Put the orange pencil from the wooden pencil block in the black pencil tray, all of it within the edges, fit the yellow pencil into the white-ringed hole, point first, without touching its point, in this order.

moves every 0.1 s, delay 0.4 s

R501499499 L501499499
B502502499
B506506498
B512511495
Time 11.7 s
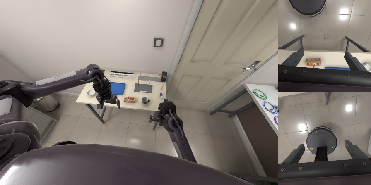C553 R535663306500600500598500482110e559626220 L451651332500600500402500518110e391568294

B518516493
B525521491
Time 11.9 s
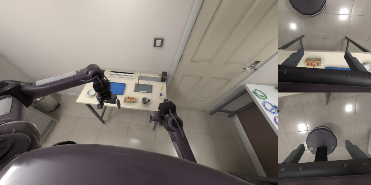C553 R535663306500600500598500482110e559626220 L451651332500600500402500518110e391568294

B530526489
R499500500 B535531486
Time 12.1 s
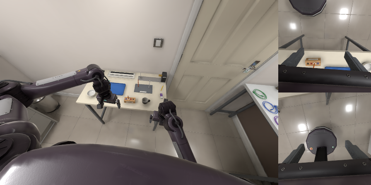C553 R534663306500600500598500482110e558626222 L451651333500600500402500517110e390568296

B539535485
B543538483
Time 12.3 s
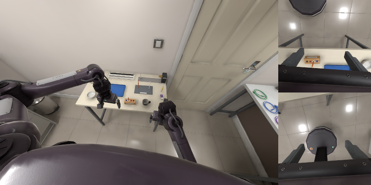C553 R535663307500600500598500482110e558626222 L451651333500600500402500517110e391568296

B546540482
B548542481
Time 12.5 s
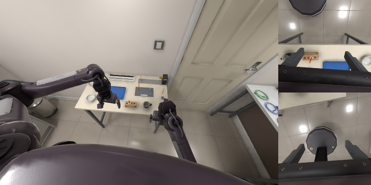C553 R535663306500600500598500482110e558626221 L451651332500600500402500517110e391568295

B550544481
B552545480
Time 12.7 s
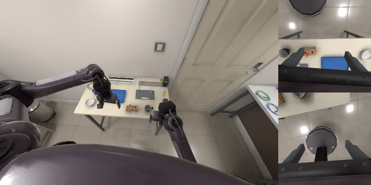C553 R535663306500600500598500482110e560626218 L451651332500600500402500517110e392568291

B552546480
B552546480
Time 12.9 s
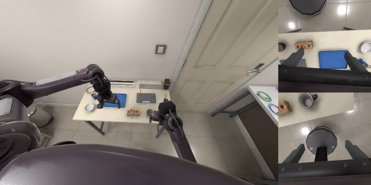C553 R535663306500600500598500482110e559626221 L451651332500600500402500517110e391568295

B551544481
B548542481
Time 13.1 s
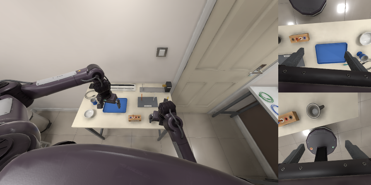C553 R535663306500600500598500482110e559626220 L451651332500600500402500517110e391568295

B545540482
B542537483
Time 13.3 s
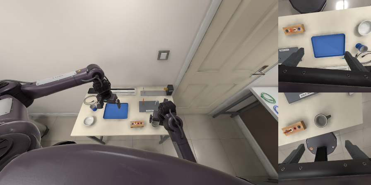C553 R535663306500600500598500482110e559626220 L452651332500600500402500517110e391568294

B539534485
B534530487
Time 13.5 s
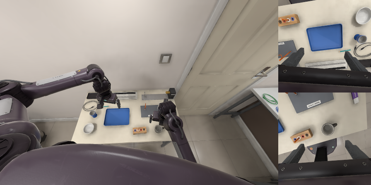C553 R535663305500600500598500482110e560626219 L452651331500600500402500517110e392568294

B529526489
B524521491
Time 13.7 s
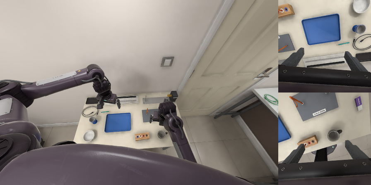C553 R535663305500600500598500482110e560626219 L452651331500600500402500517110e392568294

B518516493
B512511495
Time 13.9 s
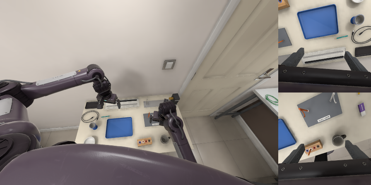C554 R535663305500600500598500482110e560626219 L452651331500600500402500518110e392568293

B506506497
hold
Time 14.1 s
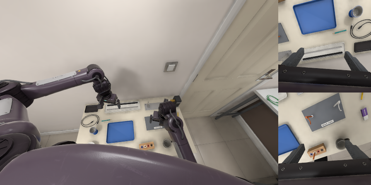C554 R535663305500600500598500482110e560625218 L452651331500600500402500517110e392568293

hold
hold
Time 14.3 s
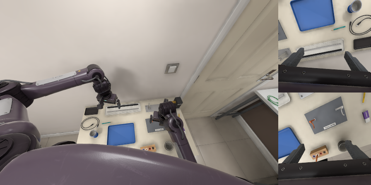C554 R535663305500600500598500482110e560625218 L452651331500600500402500517110e392568293

hold
hold
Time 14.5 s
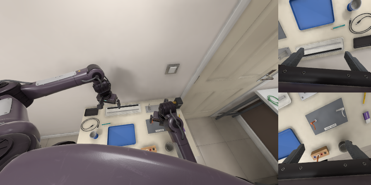C554 R535663305500600500598500482110e560625218 L452651331500600500402500518110e392568293

R500500500 L502499504501503500460
L505498507503506499460
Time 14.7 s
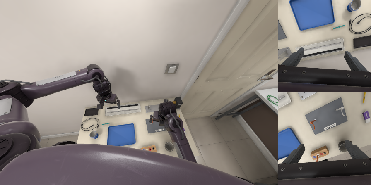C553 R535663306500600500598500482110e559626220 L451651332500600500402500518110e391568295

L508497509505509499460e501496503
L511497511507511498500
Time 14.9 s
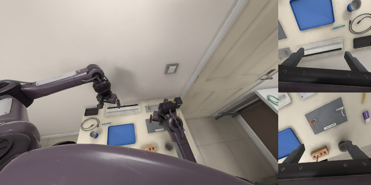C553 R535663306500600500598500482110e559626220 L451651332500600500402500517110e391568294

L514497511508513497460
L515498509508515497460
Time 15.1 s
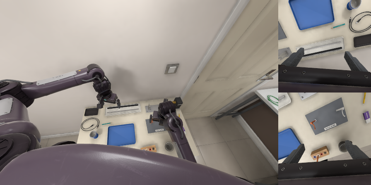C553 R535663305500600500598500482110e559626220 L452651333501600502402500522110e392568294

L517498506508516497466
L518498502508516496500
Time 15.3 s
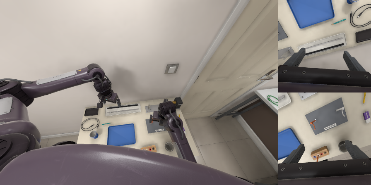C553 R535663305500600500598500482110e559626220 L454650336502600507405500530089e392567295

L520499498508516495500
L521500494508515495500
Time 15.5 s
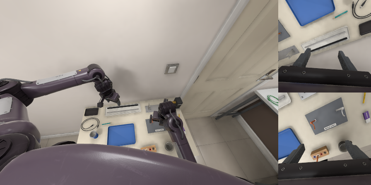C553 R535663305500600500598500482110e559626220 L458650339506599512409500541060e391567295

L522500490507515494500
L522501488507516493500
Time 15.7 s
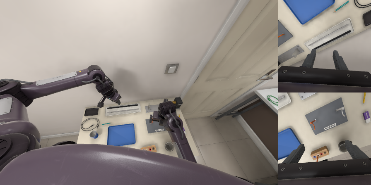C553 R535663305500600500598500482110e559626220 L462650340510598517415500552041e391568294

L523502485507516493500
L523504482506516493500
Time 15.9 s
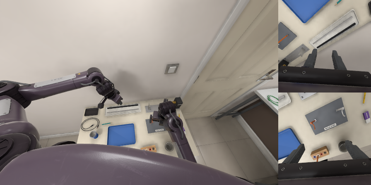C553 R535663305500600500598500482110e559626220 L466650339516596521421500562041e390568292

L523505479505515493500
L523505477505515493500
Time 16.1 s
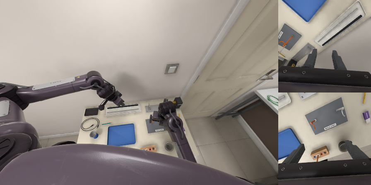C553 R535663305500600500598500482110e559626220 L470650337522595523427500569041e389568291

L523506474505516492500
L522509472504516491500
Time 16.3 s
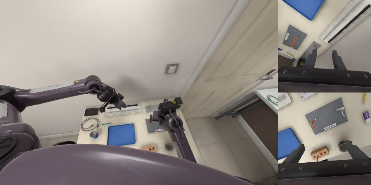C553 R535663306500600500598500482110e559626220 L476651333532592524439500579041e387569288

L521510470504516491500e499503495
L520511468503516492500
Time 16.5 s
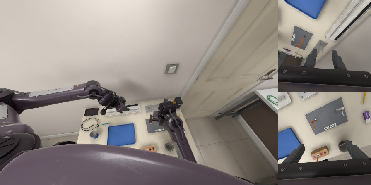C553 R535663306500600500598500482110e559626220 L481653328539589524449500586041e386570286

L520513467503515492500
L519515466502515491500
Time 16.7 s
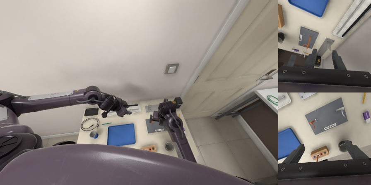C553 R535663306500600500598500482110e559626220 L486655322548585521460500592041e385571284

L517517464501516491500
L515519463501516491500
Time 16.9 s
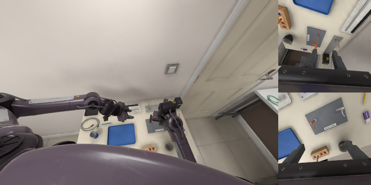C553 R535663306500600500598500482110e559626220 L490657315555582516472500596041e385572284

L513521463500516491500
L512522462500516491500
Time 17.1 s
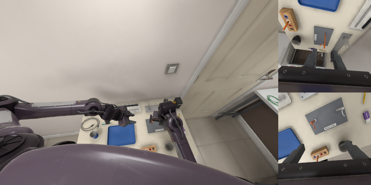C553 R535663306500600500598500482110e559626220 L494661308562577511483500599041e385575283

L510524462500515491500
L508526463499515492500
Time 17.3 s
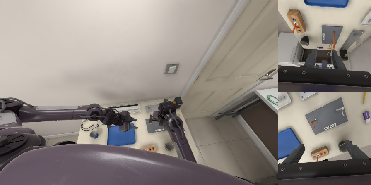C553 R535663306500600500598500482110e559626220 L498665300568573503495500600041e386578282

L505524467498513493500
L503521473498510494500
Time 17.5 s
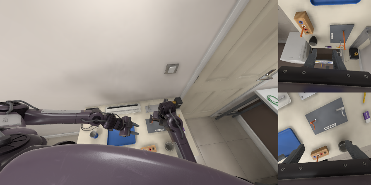C553 R535663306500600500598500482110e559626220 L500670292573568494508500600041e388581282

L501516480499508496500e510510505
L501510487499505497500e508506505
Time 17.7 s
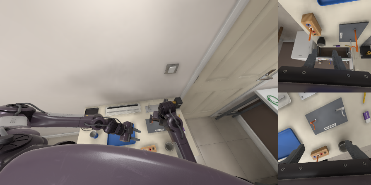C553 R535663306500600500598500482110e559626220 L502675286576564487516500599041e389584282

L501504494500502499500
L500501497500501500500
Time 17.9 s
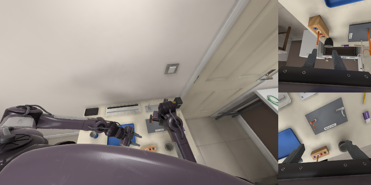C553 R535663306500600500598500482110e559626220 L503681278578559478527500596041e393589283

L500500498
hold
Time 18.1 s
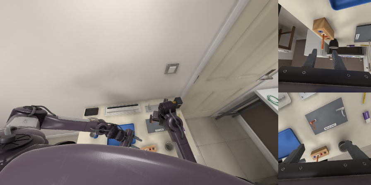C553 R535663306500600500598500482110e559626220 L503683275578557474531500595041e395591284

hold
hold
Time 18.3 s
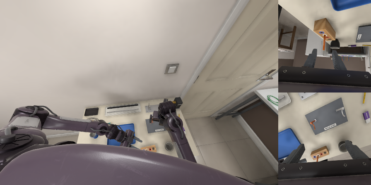C553 R535663306500600500598500482110e559626220 L503684275578556473532500595041e395591284

hold
L501499498
hold
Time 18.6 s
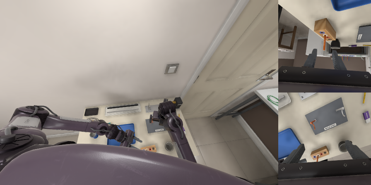C553 R535663306500600500598500482110e559626220 L503684275578556473532500595041e395591284

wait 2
L507505497500500500490
L514511494
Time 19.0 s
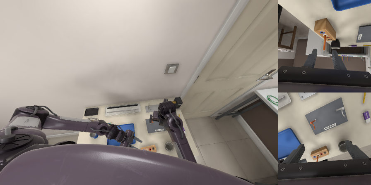C553 R535663306500600500598500482110e559626220 L503684274578556473532500595041e395591284

L519515493
L520515493501500501500
L516512494
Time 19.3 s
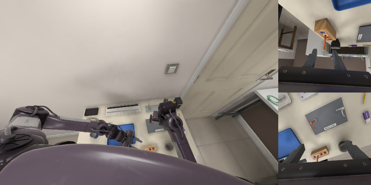C553 R535663306500600500598500482110e559626220 L503684274578557473532500595041e396592284

L512509495
L510507496
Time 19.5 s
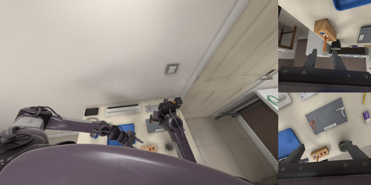C553 R535663306500600500598500482110e559626220 L507687273578556473532500595032e400595285

L508506496
L505503498
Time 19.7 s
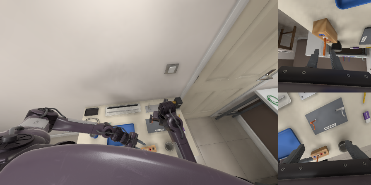C553 R535663306500600500598500482110e559626220 L510690272578557473532500595031e401597285

hold
hold
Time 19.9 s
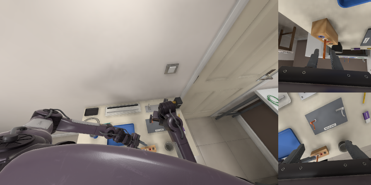C553 R535663306500600500598500482110e559626220 L513693271578557473532500595031e405600285

hold
L500500499500500500470
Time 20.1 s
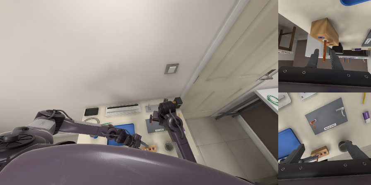C553 R535663306500600500598500482110e559626220 L515694270578557473532500595031e406601285

hold
hold
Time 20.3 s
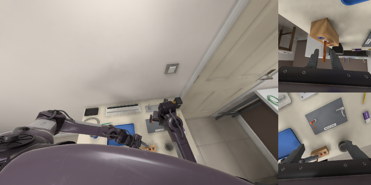C553 R535663306500600500598500482110e559626220 L515694270578557473532500595031e406601285

hold
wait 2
L500498499
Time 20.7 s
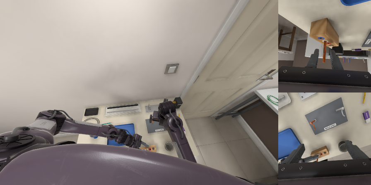C553 R535663306500600500598500482110e559626220 L515694270578557473532500595017e406601285

L500496499
L500494499
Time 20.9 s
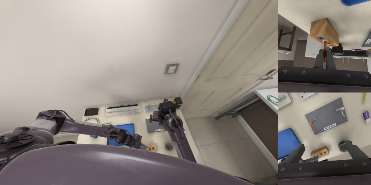C553 R535663306500600500598500482110e559626220 L515694270578557473532500595006e406601285

L501492499
L501490499
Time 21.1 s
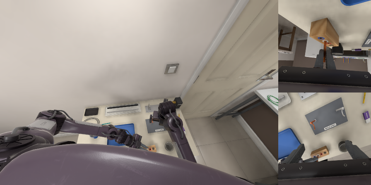C553 R535663306500600500598500482110e559626220 L515694270578557473532500595006e406601285

L500487499
L500484499
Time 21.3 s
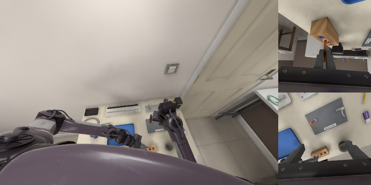C553 R535663306500600500598500482110e559626220 L515692270578557473532500595006e405601285

L500481499
L498484504501499503500
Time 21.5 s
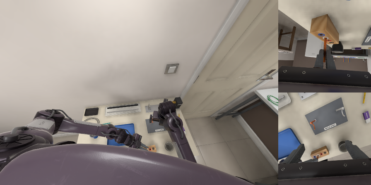C553 R535663306500600500598500482110e559626220 L515690270578557474532500595006e404600285

L492493514503498508500
L484499523504498512500e496485511
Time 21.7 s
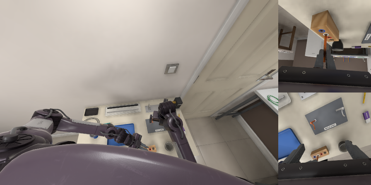C553 R535663306500600500598500482110e559626220 L515687270578557474532500595006e403598285

L475501532505498515500
L467501536505498517500
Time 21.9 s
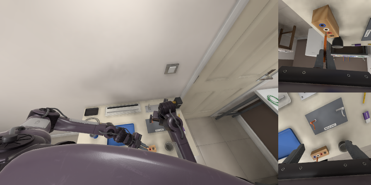C553 R535663306500600500598500482110e559626220 L514683271577559475531500595006e401596285

L462501537505497517500
L459501537504497516500
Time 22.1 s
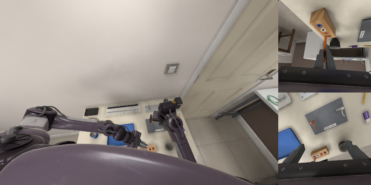C553 R535663306500600500598500482110e559626220 L511683277572566478530500595006e400593288

L458501536504498516500
L456502535504498515500
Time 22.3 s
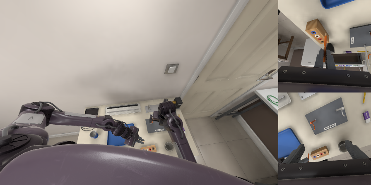C553 R535663306500600500598500482110e559626220 L503683285563576482528500596006e397589289

L456502534504498514500
L455502533503498514500e497487505
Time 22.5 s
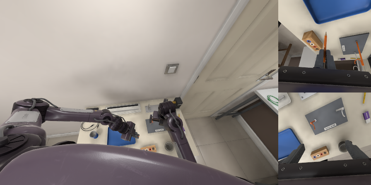C553 R535663306500600500598500482110e559626220 L494684293554583486526500597006e395584290

L454502532503497514500e498487506
L454502531503497514500
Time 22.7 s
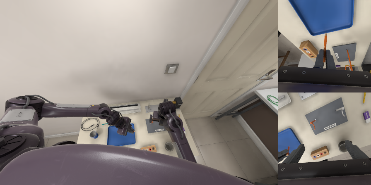C553 R535663306500600500598500482110e559626220 L484684301544589489524500597006e393581291

L454503530503498514500
L453503529503498514500
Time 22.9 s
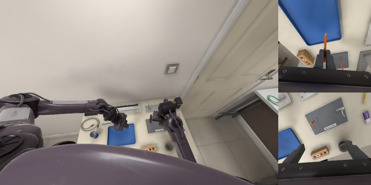C553 R535663306500600500598500482110e559626220 L474685309534594492523500597006e392578291

L452503528503498514500
L452503528503498514500
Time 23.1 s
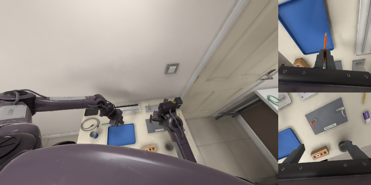C553 R535663306500600500598500482110e559626220 L464685316524597495521500598006e392575292

L452504527503498514500
L451505526503498515500e508497510
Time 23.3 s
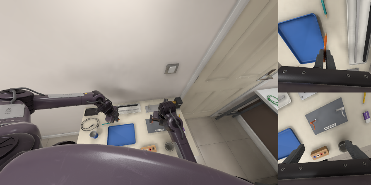C553 R535663306500600500598500482110e559626220 L456686321517598497520500598006e391574292

L450505524502498516500
L449505524503497517500
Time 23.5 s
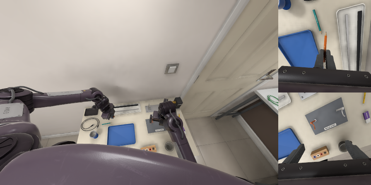C553 R535663306500600500598500482110e559626220 L442687329504600499518500598006e392573293

L449508520503497517500
L452509516503497518500
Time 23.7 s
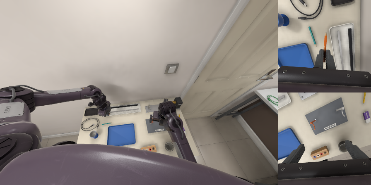C553 R535663306500600500598500482110e559626220 L431688335493600501516500599006e393572294

L456509511503497518500
L464510506502497517500
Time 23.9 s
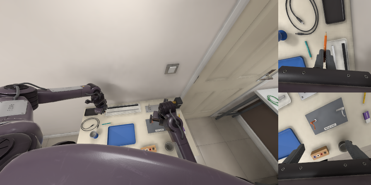C553 R535663305500600500598500482110e559626220 L419690341480598503514500599006e395573296

L473509501501498515500
L483507498501499512500
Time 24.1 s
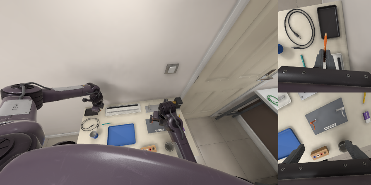C553 R535663305500600500598500482110e559626220 L408692345467594504511500599006e398575298

L490505496501499508500
L496503496501499505500
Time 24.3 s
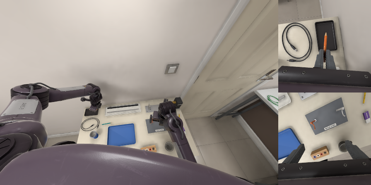C553 R535663305500600500598500482110e559626220 L399694347455589504509500600006e402578300

hold
L500499498
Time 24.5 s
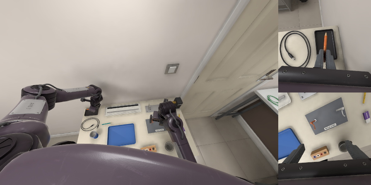C553 R535663305500600500598500482110e559626219 L396696347449586504508500600006e404579301

hold
hold
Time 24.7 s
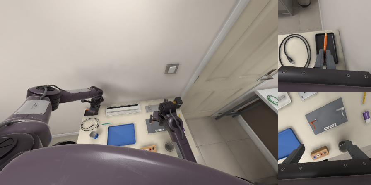C553 R535663305500600500598500482110e559626219 L394697346444583504507500600006e407582302

L501506500
L501514501
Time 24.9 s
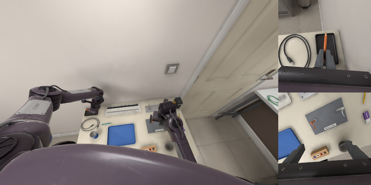C553 R535663305500600500598500482110e559626220 L394697346443582504507500600006e407582302

L501517501
L501515501
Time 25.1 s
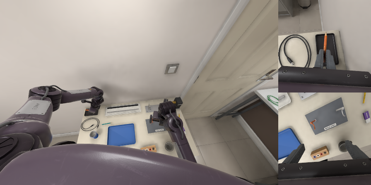C553 R535663305500600500598500482110e559626220 L394697346444582504507500600006e407582302

L501513500
L501511499
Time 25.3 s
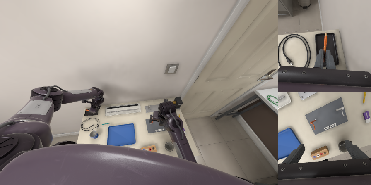C553 R535663305500600500598500482110e559626220 L394700347444582504507500600006e409585302

L501510499
L501507499501500500514
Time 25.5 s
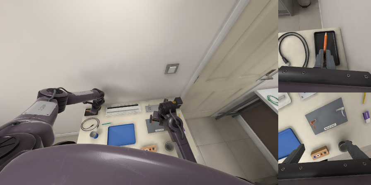C553 R535663305500600500598500482110e559626220 L393704347443582504507500600006e412587302

L501504499
hold
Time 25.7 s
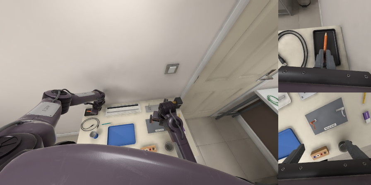C553 R535663305500600500598500482110e559626220 L394707347444582504507500600006e414590302

hold
hold
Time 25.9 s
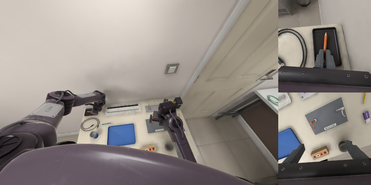C553 R535663305500600500598500482110e559626220 L394709347444582504507500600006e416591302

hold
L500491498
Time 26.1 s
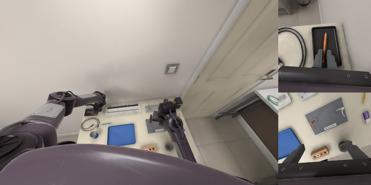C553 R535663305500600500598500482110e559626220 L394710347444582505507499600020e416592302

L500482498e492487506
L500472499499500500500e486480505
L500465499
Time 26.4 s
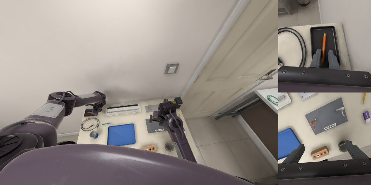C553 R535663305500600500598500482110e559626220 L394710347444582505507499600020e416592302

L500459499
L501457498
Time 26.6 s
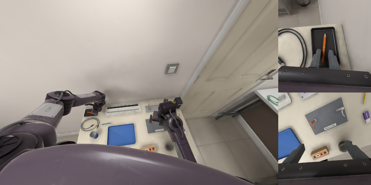C553 R535663305500600500598500482110e559626220 L393706347444582505507499600020e414588302

L501461498
L500468499
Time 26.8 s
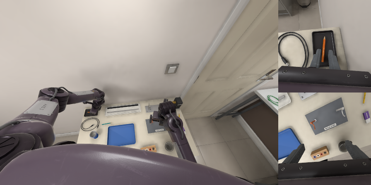C553 R535663305500600500598500482110e559626219 L393701347444582504508500600020e412586303

L501477500
L501485499
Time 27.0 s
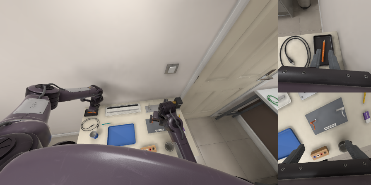C553 R535663305500600500598500482110e559626220 L393689347444583504508500600020e403577301

L500492498
L501496499
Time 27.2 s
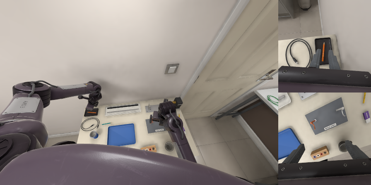C553 R535663305500600500598500482110e559626220 L393682347444583504508500600020e400573301

hold
L501499499
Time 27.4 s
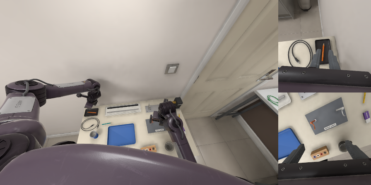C553 R535663305500600500598500482110e559626220 L393679347444583504508500600020e398572300

R501499499500500500460
R502499499502497499460
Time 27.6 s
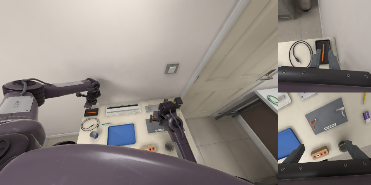C553 R535663305500600500598500482110e559626220 L393678347444583504508500600020e398572300

R502499500504495498460
R504498500505492496500
R505497501506489494500
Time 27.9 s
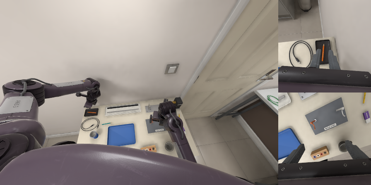C553 R535663305500600500598500482110e559626220 L393678347444583504507500600020e398572300

R506496502507487493460
R507496503507485493460
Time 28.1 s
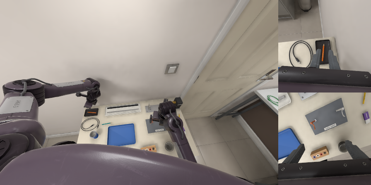C553 R535663306501600502599499485110e561625219 L393678347444583504507501600020e398572300

R508497503506485492462
R509496503506485492500
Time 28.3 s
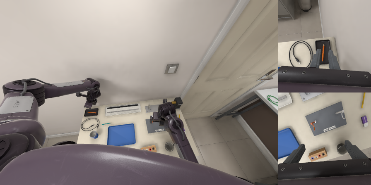C553 R536662306505600506600496492093e566625219 L393678347444583504507501600020e398572300

R510496504505484492500
R510497504504484492500
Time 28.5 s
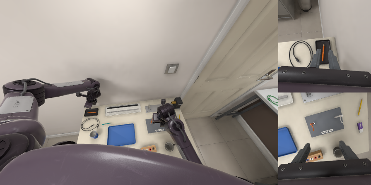C553 R537662307509599511600491500072e569625219 L393678347444582504507501600020e398572300

R511497504504484492500
R512497504503484491500
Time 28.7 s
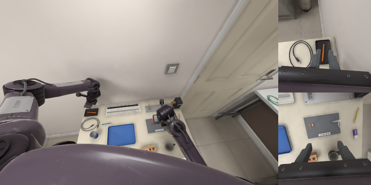C553 R539661308514597518598483513055e578623221 L393678347444582504507501600020e398572300

R512497504502484491500
R513497504501484492500
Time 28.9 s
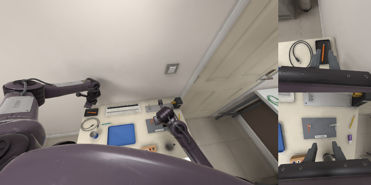C553 R541660309518596524594476525034e583621222 L393678347444583504507501600020e398572300

R514498505501484492500
R515499505501484491500
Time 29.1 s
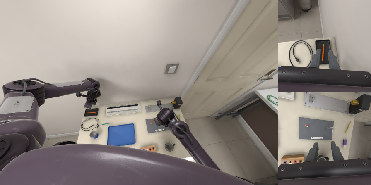C553 R543660310521594529588470536034e588619224 L393678347444583504507501600020e398572300

R516499505500483491500
R517500505499483492500
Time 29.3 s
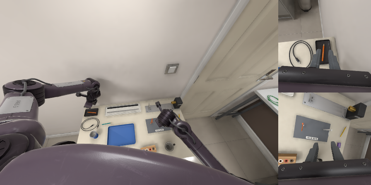C553 R546659311523592533581463546034e591618224 L393678347444582504507501600020e398572300

R517501506499484492500
R517501506498484491500
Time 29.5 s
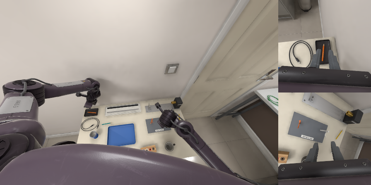C553 R549659313525590536572458555034e595615226 L393678347444583504507501600020e398572300

R517502506498484492500
R518503506498484492500
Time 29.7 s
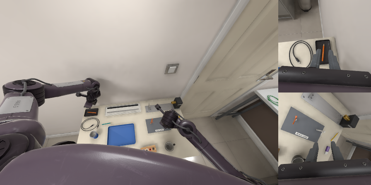C553 R552659314526588539561453564034e598614225 L393678347444582504507501600020e398572300

R519504505498484492500
R518505505498483492500
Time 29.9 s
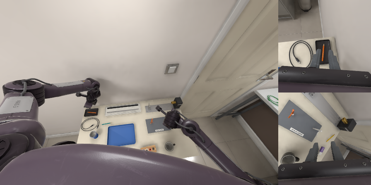C553 R556659316527587542549450572034e601612226 L393678347444582504507501600020e398572300

R518505506497483492500
R518506507497484492500
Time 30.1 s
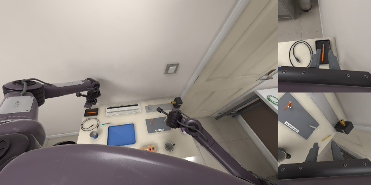C553 R560660317527586544536449578034e604609226 L393678347444583504507501600020e398572300

R517508506498484493500
R517508505498483493500
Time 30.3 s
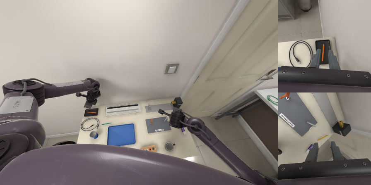C553 R564661319527585546523448583034e608606228 L393678347444583504507501600020e398572300

R517509505498483493500
R516510505498483493500
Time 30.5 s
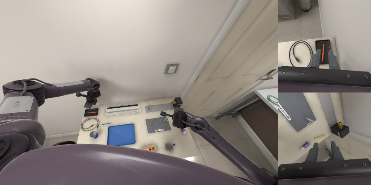C553 R567662321526584547508450586034e611602229 L393678347444582504507501600020e398572300

R516511505498483492500
R515512505498483492500
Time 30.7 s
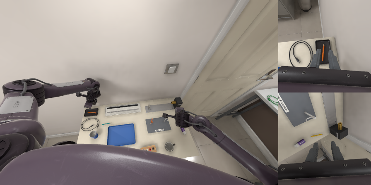C553 R570663322525584548498450587034e614599231 L393678347444582504507501600020e398572300

R514513505498484493500
R513514504498484493500
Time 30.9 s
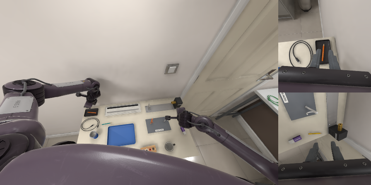C553 R575666324523583551480453586034e619592233 L393678347444582504507501600020e398572300

R512514504498483492500
R512515504498483492500
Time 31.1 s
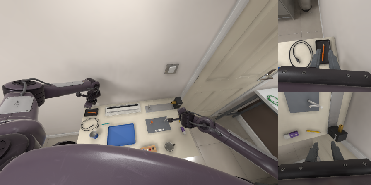C553 R577668325522583552469456584034e620591233 L393678347444582504507501600020e398572300

R511516503498484492500
R510516503498484492500
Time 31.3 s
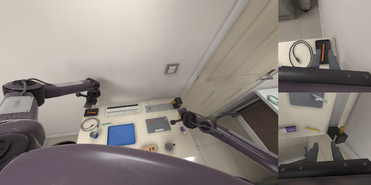C553 R581672326520582553454460579034e622588234 L393678347444582504507501600020e398572300

R508517503498483492500
R507518502498483492500
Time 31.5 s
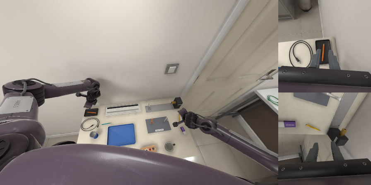C553 R584675328518582554441465573034e622587235 L393678347444582504507501600020e398572300

R507518501498484492500
R506519501497484492500
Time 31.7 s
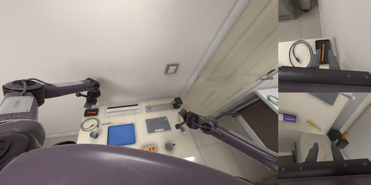C553 R586679328516582555430470565034e622587236 L393678347444582504507500600020e398572300

R506518501497484491500
R505518500497485491500
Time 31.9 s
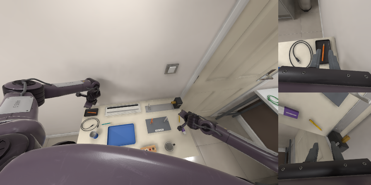C553 R588683329514582555420476556034e621587237 L393678347444582504507500600020e398572300

R503517500497487492500
R502514500497489494500
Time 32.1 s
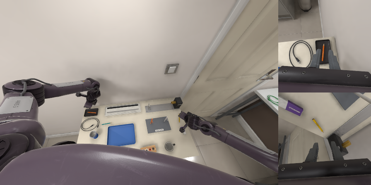C553 R589688330512582555413482546034e621588238 L393678347444582504507500600020e398572300

R501510499498492496500
R502506498498495497500
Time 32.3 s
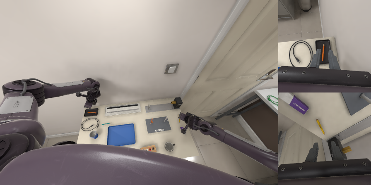C553 R591692330511583555407490535034e620589240 L393678347444582504507501600020e398572300

R501502499
hold
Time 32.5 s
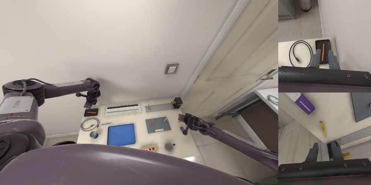C553 R591696331511584554403496526034e619590242 L393678347444582504507501600020e398571300

hold
hold
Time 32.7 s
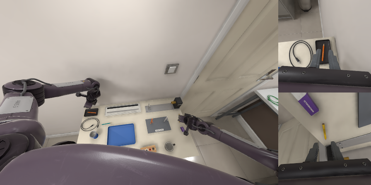C553 R591698330510584553402499520034e618590243 L393678347444582504507501600020e398571300

hold
hold
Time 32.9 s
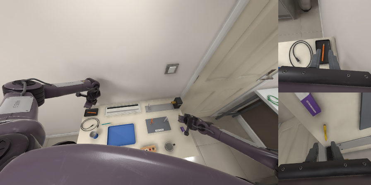C553 R592698331510584553402500520034e618591243 L393678347444582504507501600020e398572300

R500499498
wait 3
R499507499500500500492
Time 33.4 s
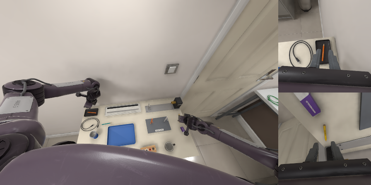C553 R592698330510584552402500520034e618591243 L393678347444582504507501600020e398572300

R498514499
R498517499
R499516500501499500500
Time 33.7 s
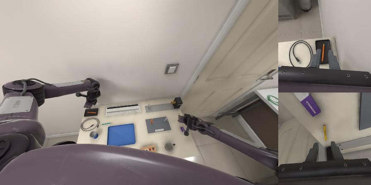C553 R592698330511584552402500520034e618591243 L393678347444582504507501600020e398572300

R499514499
R499511499
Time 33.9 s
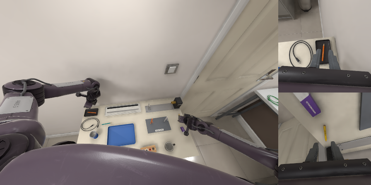C553 R591701330510585552402500520034e617592244 L393678347444582504507500600020e398572300

R500510499
R500509499
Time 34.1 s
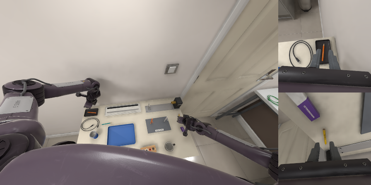C553 R591704331510584553402500520026e615594245 L393678347444582504507501600020e398572300

R501505499
hold
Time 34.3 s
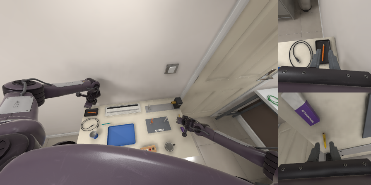C553 R591708330510584553402500519026e613596245 L393678347444582504508501600020e398571300

hold
R500500499
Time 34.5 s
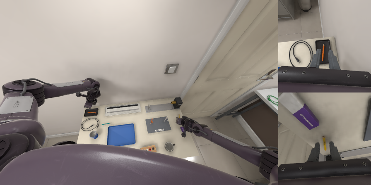C553 R591710331510584553402500519026e612597246 L393678347444582504508500600020e398572300

R500500499500500500474
hold
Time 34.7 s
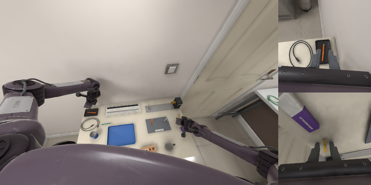C553 R591711331510584553402500519026e612598246 L393678347444582504507500600020e398572300

hold
hold
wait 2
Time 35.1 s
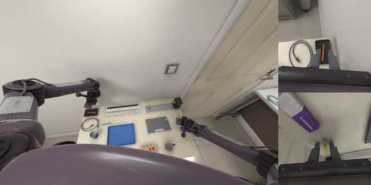C553 R591711331510584553402500519025e612598246 L393678347444582504507501600020e398572300

hold
R500496499
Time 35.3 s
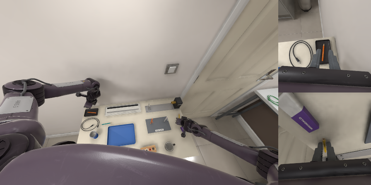C553 R591711330510584553402500519008e612598246 L393678347444582504507501600020e398572300

R500491499
R501484500
R501478500
R500471500
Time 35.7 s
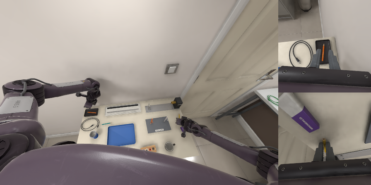C553 R591711330510584553402500519007e612597246 L393678347444582504507501600020e398572300

R499468496499501500500
R495473479496506501500
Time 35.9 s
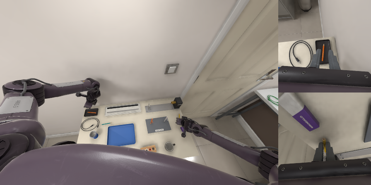C553 R591708330510584553402500519007e614595245 L393678347444582504507501600020e398572300

R491480462492511502500
R487485452490513503500
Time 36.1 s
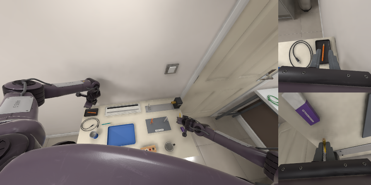C553 R591703330510584553402500519007e617592243 L393678347444582504507501600020e398572300

R485485450489514504500
R483486450489514504500
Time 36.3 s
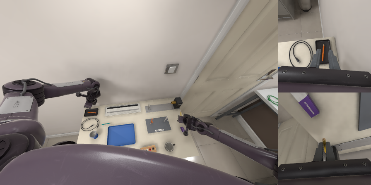C553 R590696329511585552402500521007e620589241 L393678347444582504507501600020e398571300

R482487451489514505500
R480488452489515506500e501499497
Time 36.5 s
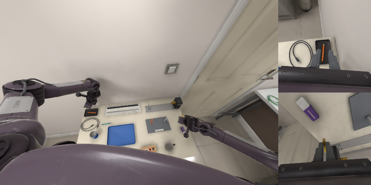C553 R588692319514588545405500530007e622586237 L393678347444582504507501600020e398572300

R479489452489515506500
R478489454490515506500
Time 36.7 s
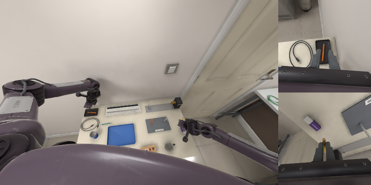C553 R584688309515592536408499540007e623584234 L393678347444582504507500600020e398572300

R477490456490515507500
R476492457490515508500
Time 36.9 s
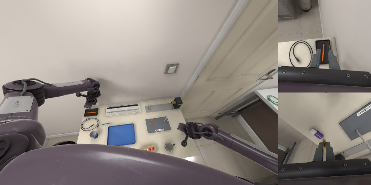C553 R580685298515595527413499549007e624584233 L393678347444582504507500600020e398572300

R476493459491514508500
R475493462492514508500
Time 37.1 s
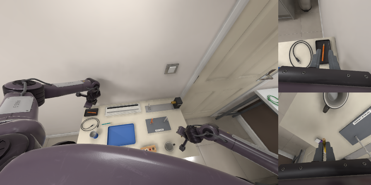C553 R575683288513597518419499559007e624584231 L393678347444582504507501600020e398572300

R475494463492515509500
R475494466492514510500
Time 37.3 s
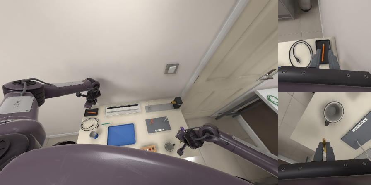C553 R570680279509599510426499568007e624585231 L393678347444582504507501600020e398572300

R474495468493514510500
R474496471494514510500
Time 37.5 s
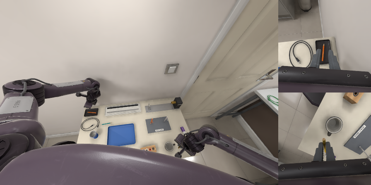C553 R565679270504600504434500575007e624585229 L393678347444582504507501600020e398572300

R474496474495514511500
R475497477496514511500
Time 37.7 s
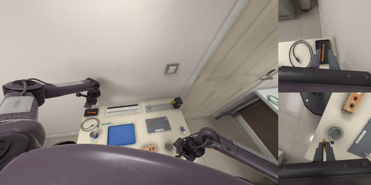C553 R559677263497600497443500582007e624584227 L393678347444582504507501600020e398572300

R475497479496514511500
R476498482497514511500
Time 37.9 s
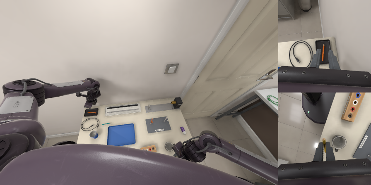C553 R553676256489599493452501588007e624584225 L393678347444582504507501600020e398572300

R477499486498514511500
R478500489498514512500
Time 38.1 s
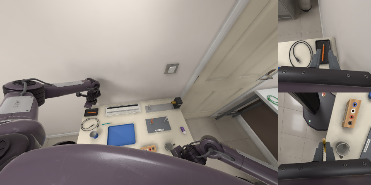C553 R548675251480598491462500593007e625582222 L393678347444582504507501600020e398572300

R479500492499515512500
R480501495500515512500
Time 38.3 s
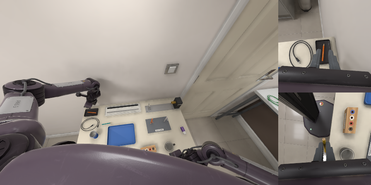C553 R542675247471595491473501596007e626580220 L393678347444582504507500600020e398572300

R480502498500514512500
R482502502501514511500
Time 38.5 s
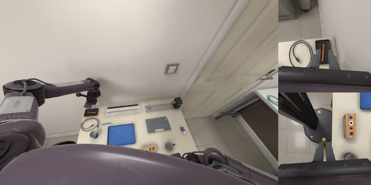C553 R538675245464593492481500598007e626579219 L393678347444582504507501600020e398572300

R484503506501514511500
R486504509502514512500
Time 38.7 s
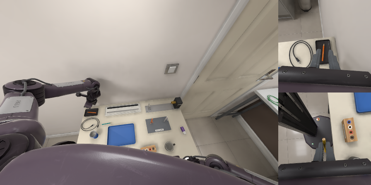C553 R532675243453588497495500600007e626578215 L393678347444582504507501600020e398572300

R487504513503514512500
R490504517503514511500
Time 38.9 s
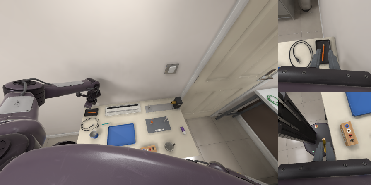C553 R529676243447585501503501600007e626578215 L393678347444582504507501600020e398572300

R492505521504514510500
R494506524504514510500
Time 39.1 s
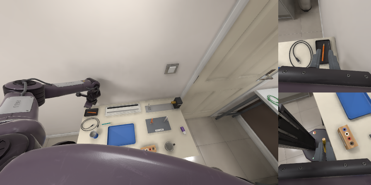C553 R524677245439579509516501599007e625580212 L393678347444582504507501600020e398572300

R496506527505514510500e491516499
R498506526505513509500
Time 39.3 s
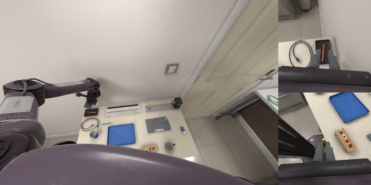C553 R521678248434573518527501596007e623582211 L393678347444582504507501600020e398572300

R499505524504510507500
R500504518503507505500
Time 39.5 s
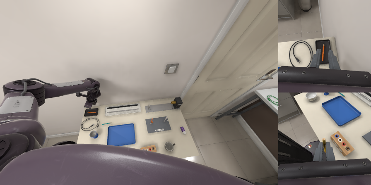C553 R520678252431568525535500594007e622584211 L393678347444582504507501600020e398572300

R501502511502505503500
R501501505
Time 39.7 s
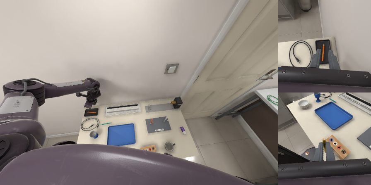C553 R519680260429560537547500588007e619589210 L393678347444582504507501600020e398572300

R501500501
hold
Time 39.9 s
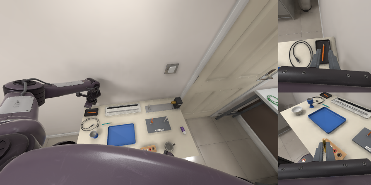C553 R519681265429556544553500585007e618591210 L393678347444582504507501600020e398572300

hold
R495501503
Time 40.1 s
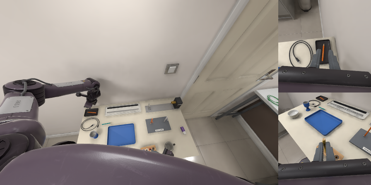C553 R519682267430554546555500583007e617592209 L393678347444582504507501600020e398572300

R489503506
R490505506
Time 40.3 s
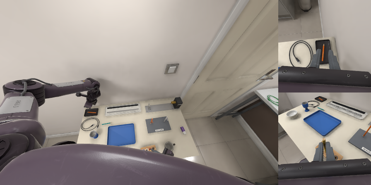C553 R519682267430554546555500583007e617592209 L393678347444582504507500600020e398572300

R493506504
R497506502
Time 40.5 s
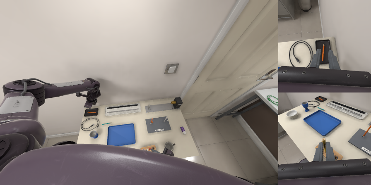C553 R518682268430554546555500583007e616593210 L393678347444582504507500600020e398572300

R499507500
R500507499
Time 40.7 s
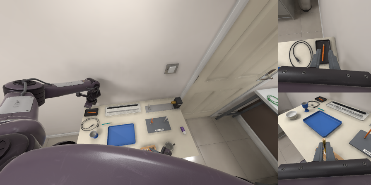C553 R516683269430554546555500583007e615596210 L393678347444582504507501600020e398572300

R501507498
R501508498
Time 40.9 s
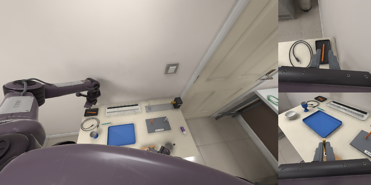C553 R515685270430554546555500583007e614597210 L393678347444582504507501600020e398572300

R500509499
R500509499
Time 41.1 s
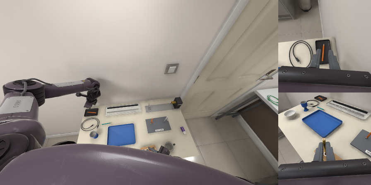C553 R515686270430554546555500583007e613598210 L393678347444582504507501600020e398572300

R501509499
R500508499
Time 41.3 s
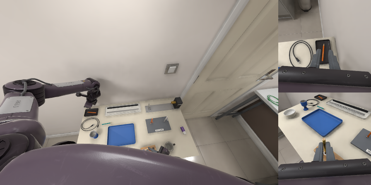C553 R515688270430554546555500583007e612599211 L393678347444582504507501600020e398572300

R500508499
hold
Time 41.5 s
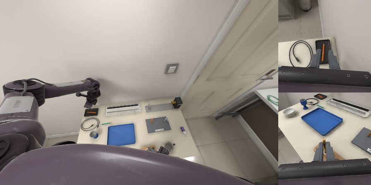C553 R515690270430554546555500583007e611600211 L393678347444582504507501600020e398572300

R501501499
hold
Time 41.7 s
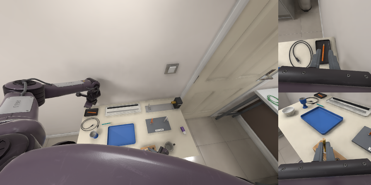C553 R515692270430554546555500583007e610601211 L393678347444582504507501600020e398572300

hold
R500500499500500500523
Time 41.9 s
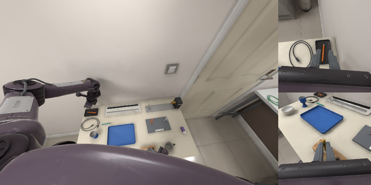C553 R515694270430554546555500583007e610602211 L393678347444582504507501600020e398572300

hold
hold
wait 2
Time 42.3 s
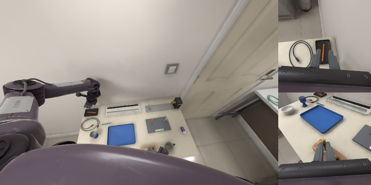C553 R515694270430554546555500583007e610602211 L393678347444582504507501600020e398572300

hold
R502498498
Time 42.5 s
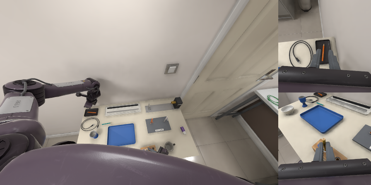C553 R515694270430554546555500583021e610602211 L393678347444582504507501600020e398572300

R506492495
R511486492
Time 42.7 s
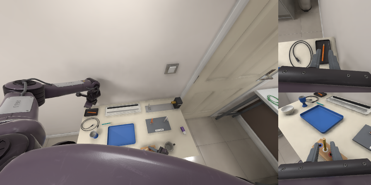C553 R515694270430554546555500583030e610602211 L393678347444582504507501600020e398572300

R518478488
R522472485
R523471484501500501500
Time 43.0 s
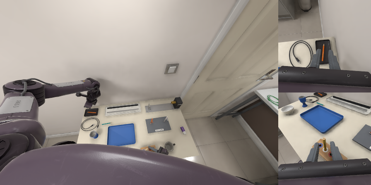C553 R515693270430554546555500583030e611600210 L393678347444582504507501600020e398572300

R521474486
R516480489
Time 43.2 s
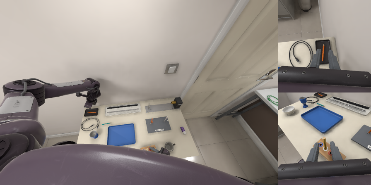C553 R517691268430554546555500583030e613599210 L393678347444582504507501600020e398572300

R510487492
R504494496
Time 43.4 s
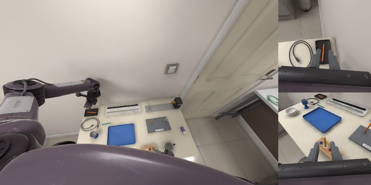C553 R523683265430554546555500583030e620588208 L393678347444582504507501600020e398572300

R501498498
hold
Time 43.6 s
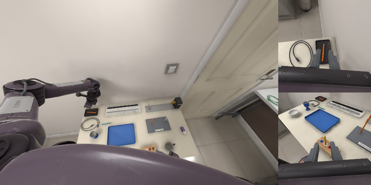C553 R528677262429554546555500583030e622582208 L393678347444582504507500600020e398572300

hold
R500500499
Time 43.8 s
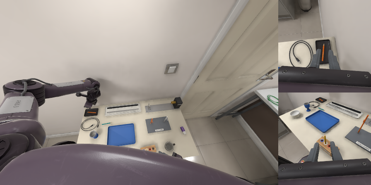C553 R529675261429553547555500583030e623580208 L393678347444582504507501600020e398572300

hold
hold
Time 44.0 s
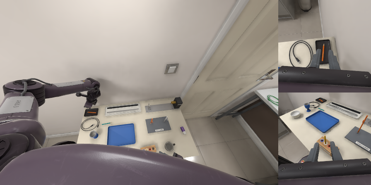C553 R529675261429553547555500583030e624580208 L393678347444582504507501600020e398572300

hold
hold
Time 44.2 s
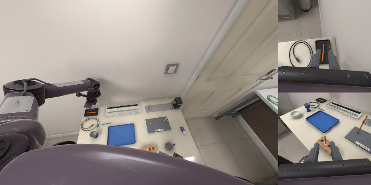C553 R529675261429553547555500583030e624580208 L393678347444582504507501600020e398572300

hold
hold
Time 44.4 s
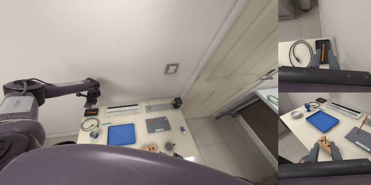C553 R529675261429553547555500583030e623580208 L393678347444582504507501600020e398572300

hold
hold
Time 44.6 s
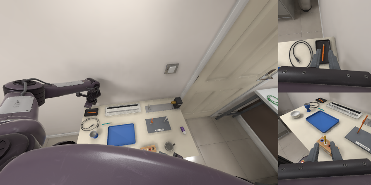C553 R529675261429553547555500583030e623580208 L393678347444582504507501600020e398572300

done
